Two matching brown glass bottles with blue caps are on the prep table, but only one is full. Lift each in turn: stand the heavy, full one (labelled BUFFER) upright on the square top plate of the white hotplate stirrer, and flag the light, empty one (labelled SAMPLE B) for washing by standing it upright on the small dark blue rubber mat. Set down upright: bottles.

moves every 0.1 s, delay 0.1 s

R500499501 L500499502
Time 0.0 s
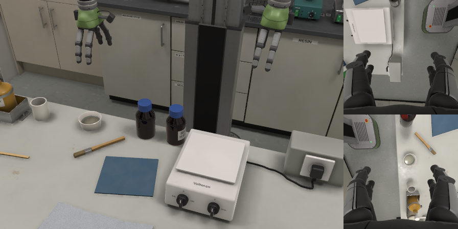C537 R435647532503600497467498406126t518426647i518574647m482574647r482426647e468604601 L569630492492600497535506594126t518574647i518426647m482426647r482574647e580598565

R505501501t500506500i500494500m500494500r500506500
R514505501499499501500t500512500i500489500m500489500r500511500
R526510500498494503500t500511500i500489500m500489500r500511500 L501500501
R537513499497488507500t500509499i500490499m500490499r500510499
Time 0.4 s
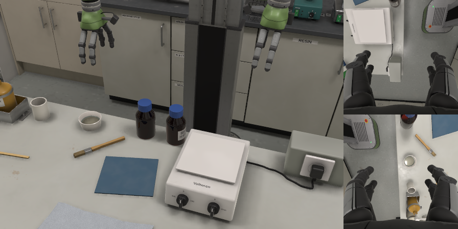C537 R441650532501600496471496404110t518437647i518563647m482563647r482437647e471607603 L569630492492600497535506594126t518574647i518426647m482426647r482574647e580598565

R541515499495483510500t500506500i500496500m500496500r500504500
R540515499493479512500t500502500i500501500m500501500r500499500
R537514500493476513500t500504502i500485501m500485501r500515501
R535514500493476513500t500497500i500497500m500497500r500503500
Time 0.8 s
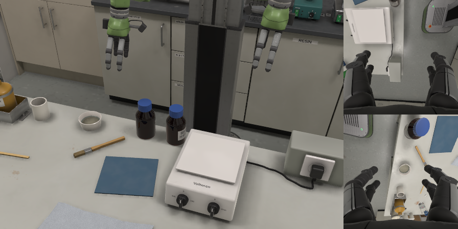C537 R458656531485598485503485401098t518443647i518557647m482557647r482443647e483618612 L569630492492600497535506594126t518574647i518426647m482426647r482574647e580598565

R535514500493476512500t500500499i500498500m500498500r500502500
R534514500493477513500t500500499i500506499m500506499r500494499
R534514499493477513500i500503499m500503499
R535515499493476513500
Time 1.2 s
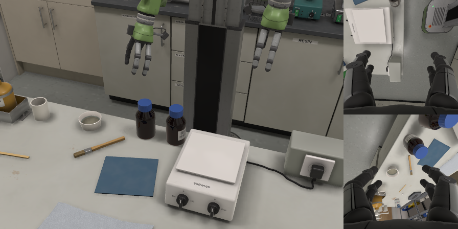C537 R473663529475591468541480411097t518443647i518556647m482556647r482444647e490626624 L569630492492600497535506594126t518574647i518426647m482426647r482574647e580598565

R535514500492476513500r500499500
R534514500492476512500
R533515500493476512500
R533515499493477513500
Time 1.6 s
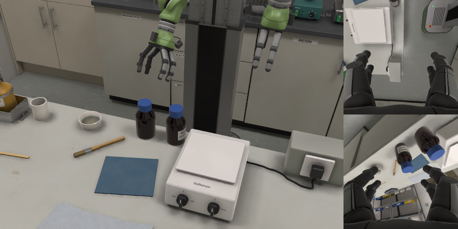C537 R488669528473581448574483435098t518443647i518557646m482557646r482443647e493634635 L569630492492600497535506594126t518574647i518426647m482426647r482574647e580598565

R532516497492477513500
R532518495492476513500
R531522492493478512500
R529525487494481510500
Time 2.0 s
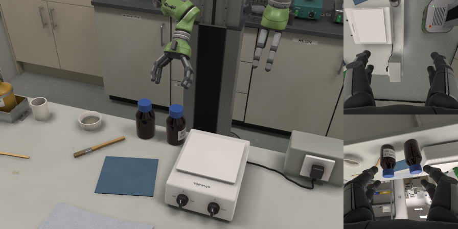C537 R503677525479570432594495466098t518443647i518557646m482557646r482443647e492639641 L569630492492600497535506594126t518574647i518426647m482426647r482574647e580598565

R521524484496487506500
R510519485498493503500
R502511490
R499504496
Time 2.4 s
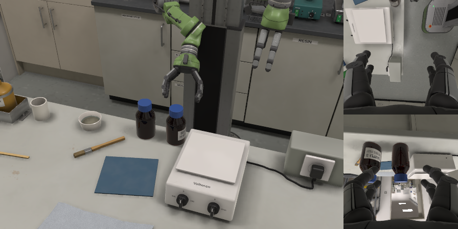C537 R509685518483566427598501478098t518443647i518557646m482557646r482443647e494643637 L569630492492600497535506594126t518574647i518426647m482426647r482574647e580598565

hold
hold
hold
hold
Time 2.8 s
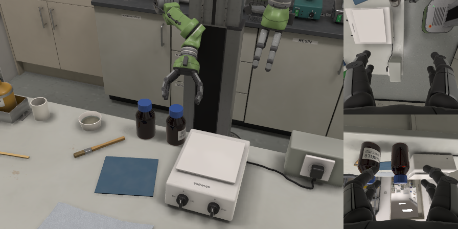C537 R509685518483566427598500478098t518443647i518557646m482557646r482443647e494643637 L569630492492600497535506594126t518574647i518426647m482426647r482574647e580598565

hold
R499499502
hold
Re499517501
hold
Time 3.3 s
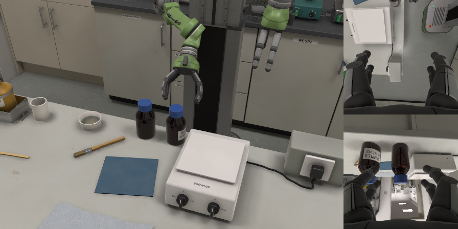C537 R509685518483566427598500478098t518443647i518557646m482557646r482443647e494644637 L569630492492600497535506594126t518574647i518426647m482426647r482574647e580598565

hold
R498505495t500504500i500496500m500496500r500503500
R496512488t500509500i500494500m500494500r500508500
R494520480t500510500i500494500m500494500r500510500
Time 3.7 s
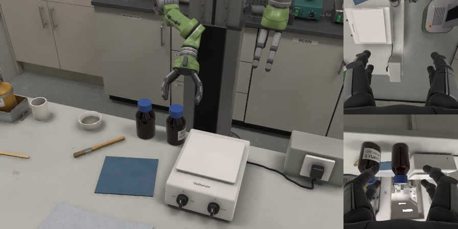C537 R508687516483566427598500478093t518445647i518555646m482555646r482444647e494645635 L569630492492600497535506594126t518574647i518426647m482426647r482574647e580598565

R493525474t500502500i500494500m500494500r500505500
R493525473i500495500m500495500r500504500
R494522476t500499500
R495516483t500502500
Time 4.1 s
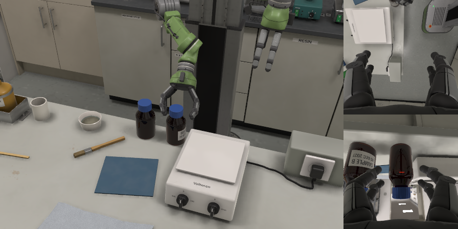C537 R505698505483566427598501478082t518450647i518548646m482548646r482452647e496647624 L569630492492600497535506594126t518574647i518426647m482426647r482574647e580598565

R497509490t500499500i500498500m500498500
R498504497t500504500i500491500m500491500r500508500
Rt500502500i500500501m500500501r500501500
Rt500502500i500502500m500502500r500499500
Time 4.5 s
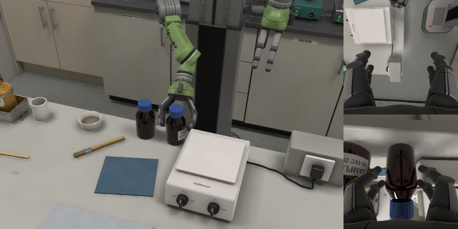C537 R504702500483566427598500478074t518452647i518543646m482543646r482457647e497647621 L569630492492600497535506594126t518574647i518426647m482426647r482574647e580598565

Rt500501500i500497500m500497500r500503500
R500499500t500504500i500495500
Rt500505500i500495500r500505500
Rt500505500i500495500m500495500r500505500
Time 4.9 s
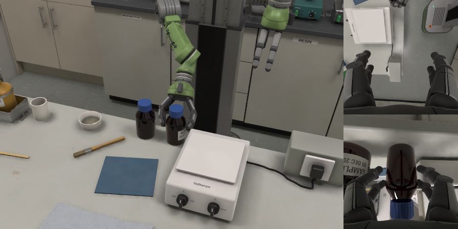C537 R504702500483566427598500478070t518455647i518541647m482541647r482459647e497647621 L569630492492600497535506594126t518574647i518426647m482426647r482574647e580598565

Rt500505500i500495500m500495500r500505500
Rt500505500i500499500m500499500r500500499
Rt500501500r500501500
Rt500506499i500490499m500490499r500511499
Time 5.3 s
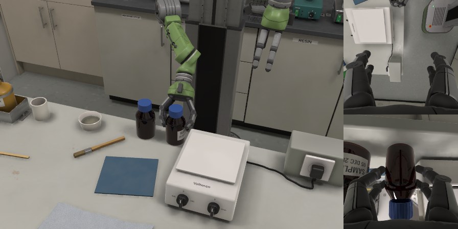C537 R504702500483566427598500478064t518460647i518539647m482540647r482460647e497647621 L569630492492600497535506594126t518574647i518426647m482426647r482574647e580598565

Rt500512498i500479496m500479496r500520497
Rt500517497i500473494m500473494r500526495
R500497502i500475494m500475494r500525494
R500491502e499504502 Le500499499
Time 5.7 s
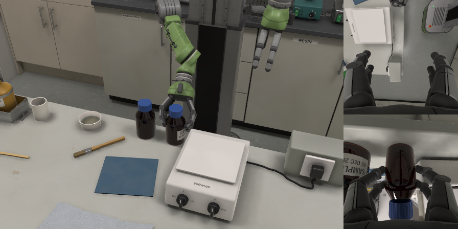C537 R504702500483566427598500478060t519461647i518537646m482537646r482462647e497647621 L569630492492600497535506594126t518574647i518426647m482426647r482574647e580598565

R500481501
R499468500
R500460501499500500500
R500465502
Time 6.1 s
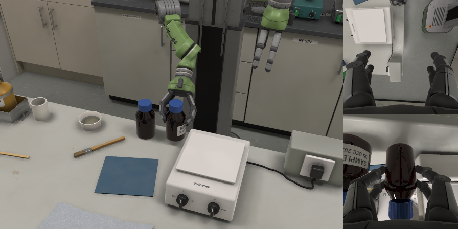C537 R504693500483566427598500478060t519461647i518537646m482537646r482462646e496646622 L569630492492600497535506594126t518574647i518426647m482426647r482574647e580597565

R500475502
R499486501
hold
R500498501
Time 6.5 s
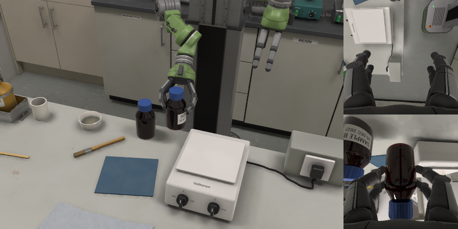C537 R504684501483566427598500478060t519461647i518537646m482537646r482462646e496645622 L569630492492600497535506594126t518574647i518426647m482426647r482574647e580598565

hold
hold
hold
hold
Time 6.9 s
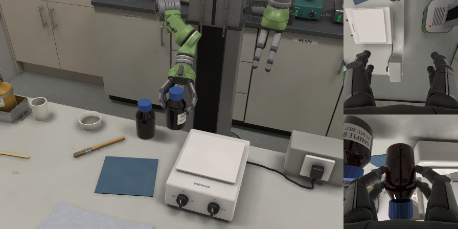C537 R504684500483566427598500478060t519461647i518537646m482537646r482462646e497645622 L569630492492600497535506594126t518574647i518426647m482426647r482574647e580598565

hold
R500498502
hold
hold
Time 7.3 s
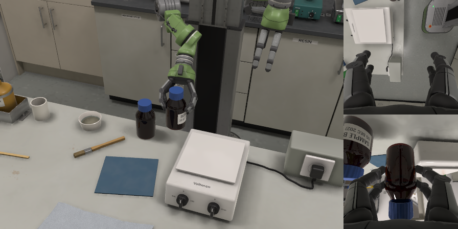C537 R505684500483566427598500478060t519461647i518537646m482537646r482462646e497645622 L569630492492600497535506594126t518574647i518426647m482426647r482574647e580598565

R499490502
R500481501
R502470498499499500500
R505464493500498500500
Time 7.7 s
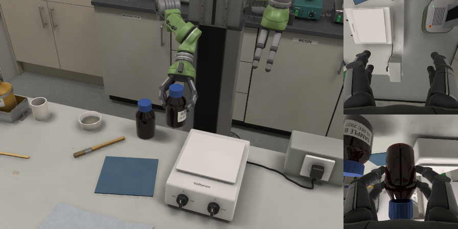C537 R505679500484566426598500478060t519461647i518537646m482537646r482462646e497643621 L569630492492600497535506594126t518574647i518426647m482426647r482574647e580598565

R510465484500498500500
R515472475500498500500
R520485467500497500500
R523495461500497500500
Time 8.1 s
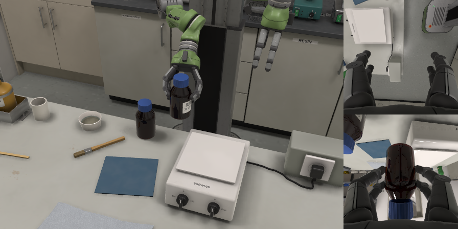C537 R510666491486566426598500482060t519461647i518537646m482537646r482462646e500637609 L569630492492600497535506594126t518574647i518426647m482426647r482574647e580598565

R525501459499497500500
R526501460499496499500
R525502461500496499500
R524502461499497500500
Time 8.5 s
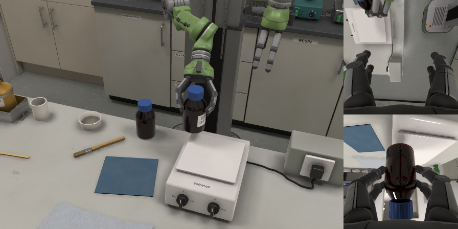C537 R521668472490566426599500486060t519461647i518537646m482537646r482462646e507629591 L569630492492600497535506594126t518574647i518426647m482426647r482574647e580598565

R522507465499498500500 L499498503
R519512471499498499500
R513514482
R506513493e506480481
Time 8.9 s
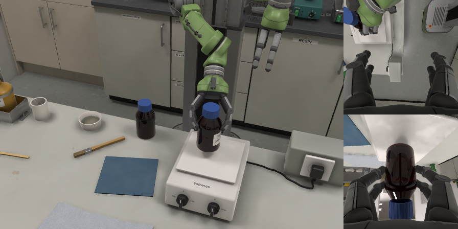C537 R530672456491566425599500489060t519461647i518537646m482537646r482463646e513617576 L569630492492600497535506594126t518574647i518426647m482426647r482574647e580597566

R501510500
R499505504
R499502505
R499500504
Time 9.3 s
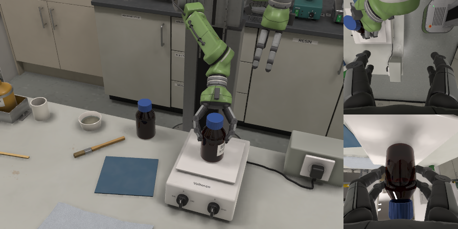C537 R531677455492565425599500489060t519461647i518537646m482537646r482462646e514615574 L569630492492600497535506594126t518574647i518426647m482426647r482574647e580597566

hold
hold
R499501502t500512498i500482497m500482497r500518497
Rt500504499i500494499m500494499r500506499
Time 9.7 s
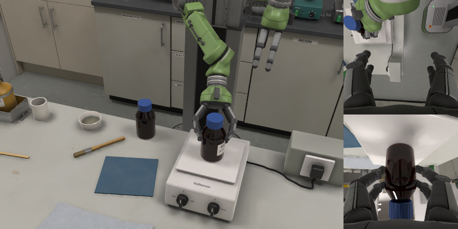C537 R531677455492565425599500489060t519461647i518537646m482537646r482462646e514614573 L569630492492600497535506594126t518574647i518426647m482426647r482574647e580597565

Rt500499500i500501500m500501500r500499500
Rt500499500i500501500m500501500r500499500
Rt500498500i500501500m500501500r500499500
Rt500498500i500502500m500501500r500498500
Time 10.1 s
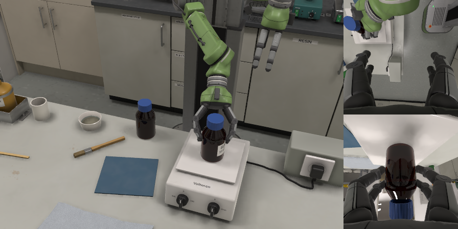C537 R531677455492565425599500489064t519460646i518539646m482540647r482460647e514614573 L569630492492600497535506594126t518574647i518426647m482426647r482574647e580597565

Rt500495500i500506500m500506500r500494500
Rt500490500i500511500m500512500r500488500
Rt500486500i500515500m500515500r500485500
Ri500512500m500512500
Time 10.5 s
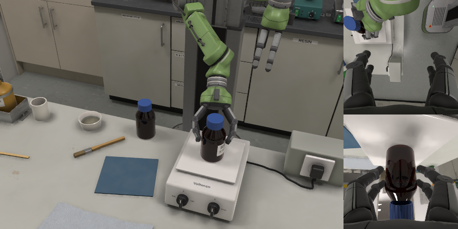C537 R531677455492565425599500489080t519451646i518547647m482548647r482452647e514615573 L569630492492600497535506594126t518574647i518426647m482426647r482574647e580597565

hold
hold
hold
R499493509
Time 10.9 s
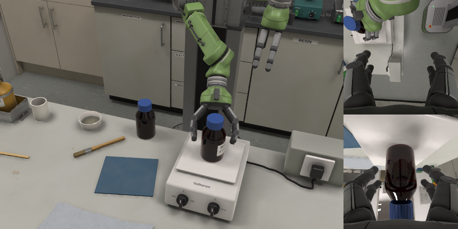C537 R531677455492565425599500489097t519443646i518556647m482557647r482444647e514615573 L569630492492600497535506594126t518574647i518426647m482426647r482574647e580597565

R500486516
R500480527e495522528
R498475536500501500500
R491478544
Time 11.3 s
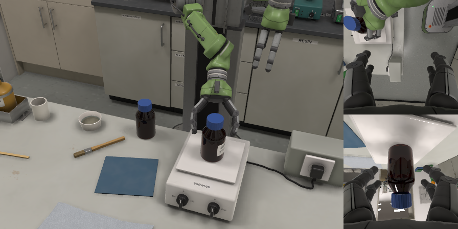C537 R531671463492566425599500489097t519443646i518557647m482557647r482444647e511624586 L569629492492600497535506594126t518574647i518426647m482426647r482574647e580597566

R484484549499502500500
R478491549499504500500
R475496547499505501500
R472500546499505501500
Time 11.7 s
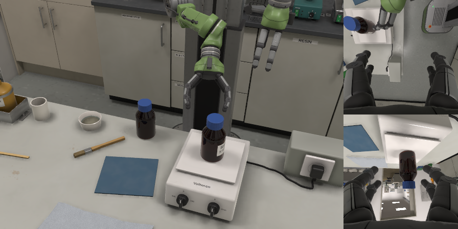C537 R524665484490565424599499486097t519443646i518557647m482557647r482444647e505634606 L569630492492600497535506594126t518574647i518426647m482426647r482574647e580597565

R471504545498505501500
R469508544498505501500
R467513542499505500500
R465518538499505500500
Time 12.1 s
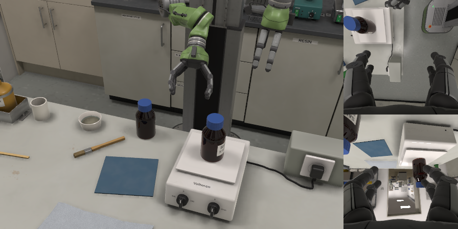C537 R512667503484563424598500479097t519443646i518557647m482557647r482444647e497641626 L569630492492600497535506594126t518574647i518426647m482426647r482574647e580597565

R463521535498505501500e485508539 Le500502499
R463525532498505501500
R464527529499505501500
R466528526499504501500
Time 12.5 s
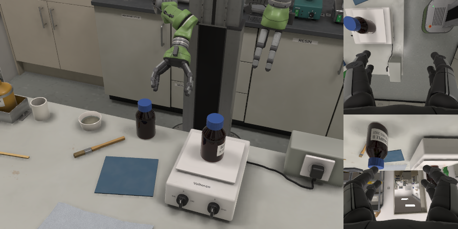C537 R496677518479561424596500473097t519443646i518557647m482557647r482444647e491645642 L569629492492600497535506594126t518574647i518426647m482426647r482574647e580598565

R470526522
R477521516
R484514511
R492507506500501500500
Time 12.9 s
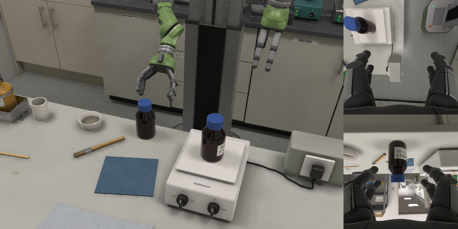C537 R484687526477560424596500471097t519443646i518557647m482557647r482444647e490647651 L569630492492600497535506594126t518574647i518426647m482426647r482574647e580598565

R498502502
hold
hold
hold
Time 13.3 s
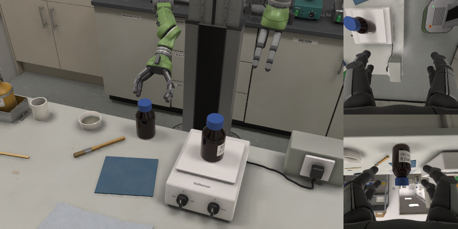C537 R483689526476561424595500470097t519443646i518557647m482557647r482444647e490647651 L569630492492600497535506594126t518574647i518426647m482426647r482574647e580598565

hold
R498503495t500507500i500495500m500495500r500505500
R497509488m500490500
R495516479t500505500i500495500r500505500
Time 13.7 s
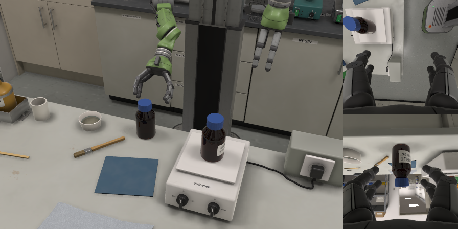C537 R482690524476560424595500470089t519449646i518553647m482553647r482447647e490648648 L569629492492600497535506594126t518574647i518426647m482426647r482574647e580598565

R493520473t500501500i500495500m500496500r500505500
R493520473i500495500m500497500r500505500
R493518478t500501500i500496500r500504500
R495513485t500503500
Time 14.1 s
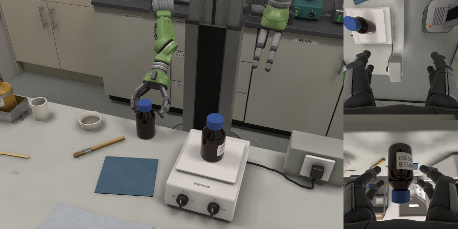C537 R479699512476561424595500470082t519450646i518548647m482547647r482452646e491650636 L569630492492600497535506594126t518574647i518426647m482426647r482574647e580598565

R497507491t500501500i500497500m500497500r500503500
R498502496t500507500i500488499m500489499r500512499
Rt500501500i500498500m500499500r500502500
Rt500501500i500503500m500504500r500497500
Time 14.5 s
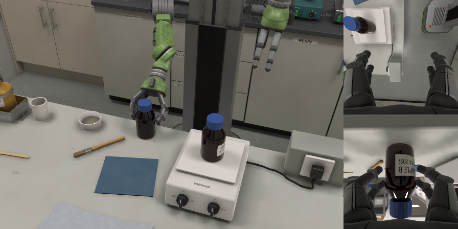C537 R478702509476560424595500470070t519455646i518541646m482541646r482459646e491650633 L569630492492600497535506594126t518574647i518426647m482426647r482574647e580598565

Rt500501500i500497500m500497500r500503500
Rt500505500i500495500m500495500r500505500
Rt500505500
Rt500505500i500495500m500495500r500505500
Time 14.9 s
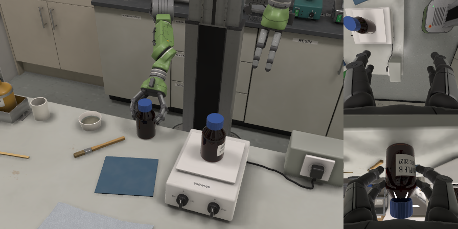C537 R478702509476561424595500470066t519458646i518539646m482540647r482460646e491650633 L569630492492600497535506594126t518574647i518426647m482426647r482574647e580598565

Rt500505500i500495500m500500499r500500501
Rt500505500i500500501m500501500
Rt500501500i500499500m500499500r500502500
Rt500506499i500489498m500488499r500511498
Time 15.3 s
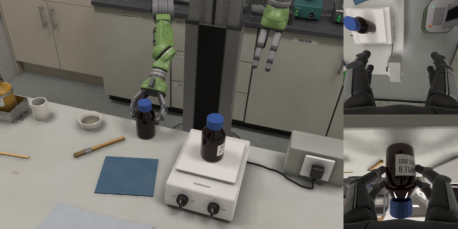C537 R478702509476561424595500470062t519461647i518539647m482540647r482460647e491650633 L569630492492600497535506594126t518574647i518426647m482426647r482574647e580598565

R500500501t500512498i500479496m500478496r500520496
Rt500517497i500474494m500474495r500526495
R500498501r500525495
R499490501
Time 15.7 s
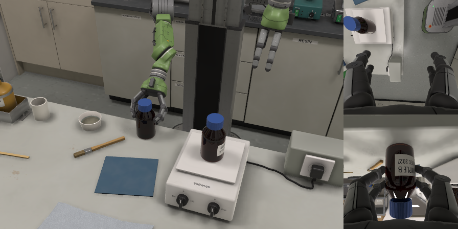C537 R478702509476561424595500470058t519462646i518536646m482537646r482461647e491650633 L569630492492600497535506594126t518574647i518426647m482426647r482574647e580598565

R499481501
R500475501
R501476501
R500485501
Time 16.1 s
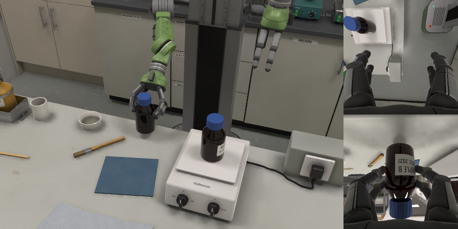C537 R478693509476561424595500470058t519462646i518536646m482537646r482461647e491649634 L569630492492600497535506594126t518574647i518426647m482426647r482574647e580598565

R500494501
hold
hold
hold
hold
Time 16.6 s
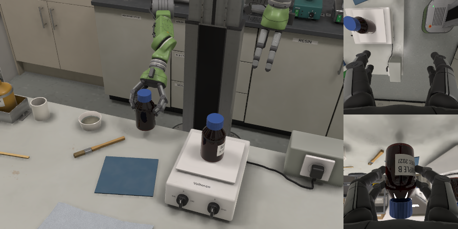C537 R478692509476561424595500470058t519462646i518536646m482537646r482461647e491649634 L569630492492600497535506594126t518574647i518426647m482426647r482574647e580598565

R498498494
R496499484
R493499471
R491500462500501500500
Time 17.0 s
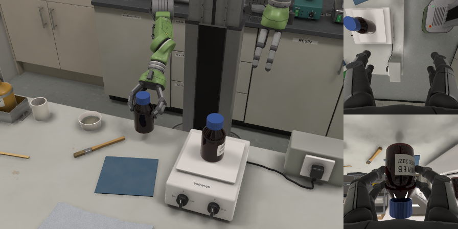C537 R476692502476561424595500470058t519462646i518536646m482537646r482461647e491648626 L569629492492600497535506594126t518574647i518426647m482426647r482574647e580598565

R489500455
R488501451499501500500
R488501451499502500500
R489502452
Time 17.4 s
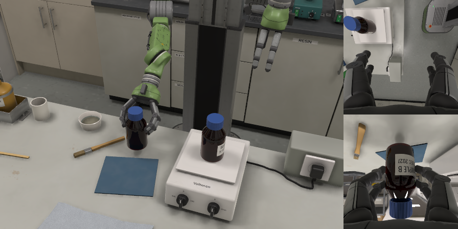C537 R471693480474560424595500467058t519462646i518536646m482537646r482461647e489643604 L569630492492600497535506594126t518574647i518426647m482426647r482574647e580598565

R490504457500501500500
R491506462
R493509471
R495510482
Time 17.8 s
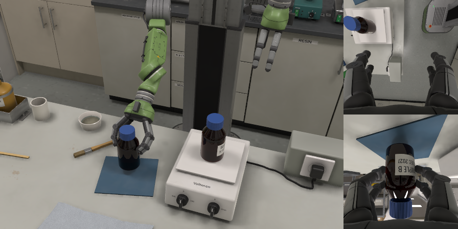C537 R467697462473560425594500467058t519462646i518536646m482537646r482461647e487631582 L569630492492600497535506594126t518574647i518426647m482426647r482574647e580598566

R498510493e498482474
R500507500
R501504503
hold
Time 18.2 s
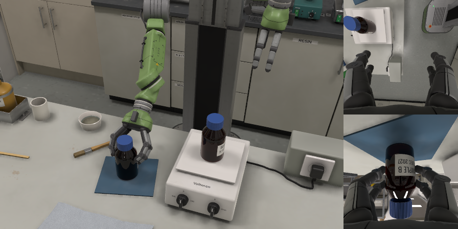C537 R466701459473560424594500467058t519462646i518536646m482537646r482461647e487626575 L569629492492600496535506594126t518574647i518426647m482426647r482574647e580598566

hold
R500501504
hold
R500498503
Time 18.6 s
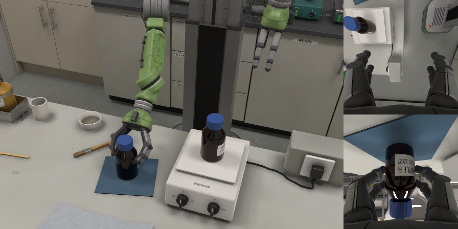C537 R466701459473560425594500467058t519462646i518536646m482537646r482461647e487626575 L569630492492600497535506594126t518574647i518426647m482426647r482574647e580598565

hold
hold
hold
hold
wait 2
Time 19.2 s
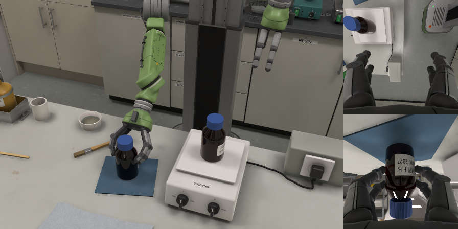C537 R466701459473560425594500467058t519462646i518536646m482537646r482461647e487626575 L569630492492600497535506594126t518574647i518426647m482426647r482574647e580598565

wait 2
R500500504t500510499i500485498m500486498r500515498
R500501504t500502500i500497500m500497500r500503500
Rt500499500i500501500m500501500r500499500
Rt500499500i500501500m500501500r500499500
Rt500498500i500502500m500502500r500499500
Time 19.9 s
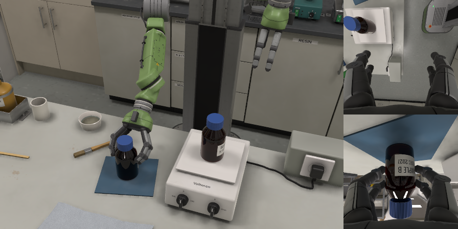C537 R466701459473560425594500467061t519460647i518537646m482539647r482459647e487626574 L569630492492600497535506594126t518574647i518426647m482426647r482574647e580598565

R499500504t500498500i500502500m500502500r500498500
Rt500493500i500508500m500508500r500493500
R499497504t500489500i500513500m500512500r500488500
R501494508t500485500i500517500m500516500r500485500e501514513
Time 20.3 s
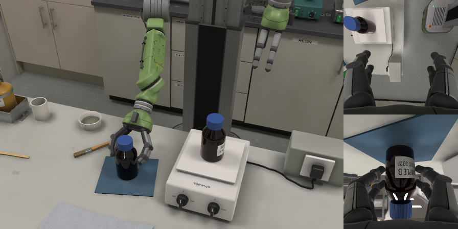C537 R466701459473560425594500467072t519455647i518543647m482544647r482454647e487627575 L569630492492600497535506594126t518574647i518426647m482426647r482574647e580598565

R503489514t500484500i500518500m500517500r500484500
R507483522r500490500
R509478529
R510473533
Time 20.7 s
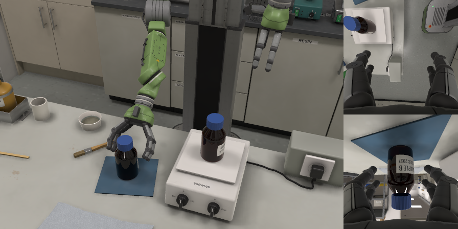C537 R469696466474560425594500467108t519438647i518562647m482562647r482438647e489639591 L569630492492600497535506594126t518574647i518426647m482426647r482574647e580598565

R511471535
R510473533
R509477529
R507483521
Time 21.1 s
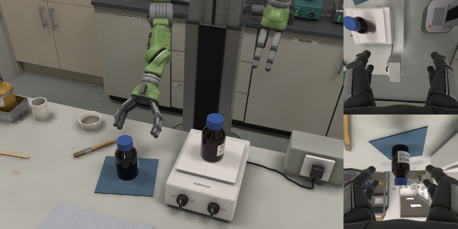C537 R474685480474560425594500467110t519437647i518563647m482563647r482437647e491646607 L569630492492600497535506594126t518574647i518426647m482426647r482574647e580598565

R504488514
hold
R500498502
hold
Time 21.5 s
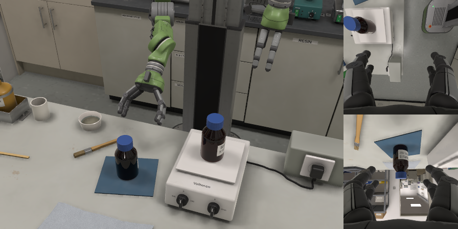C537 R475681485474560425594500467110t519437647i518563647m482563647r482437647e491646610 L569630492492600497535506594126t518574647i518426647m482426647r482574647e580598565

hold
hold
hold
hold
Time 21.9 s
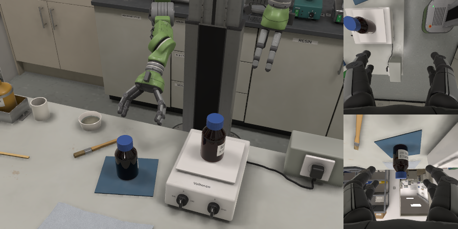C537 R475681485473560425594500467110t519437647i518563647m482563647r482437647e491646610 L569630492492600497535506594126t518574647i518426647m482426647r482574647e580598565

hold
hold
hold
hold
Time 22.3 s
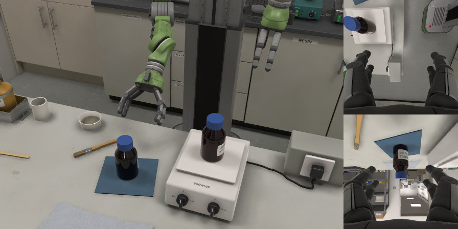C537 R475681485473560425594500467110t519437647i518563647m482563647r482437647e491646610 L569630492492600497535506594126t518574647i518426647m482426647r482574647e580598565

done
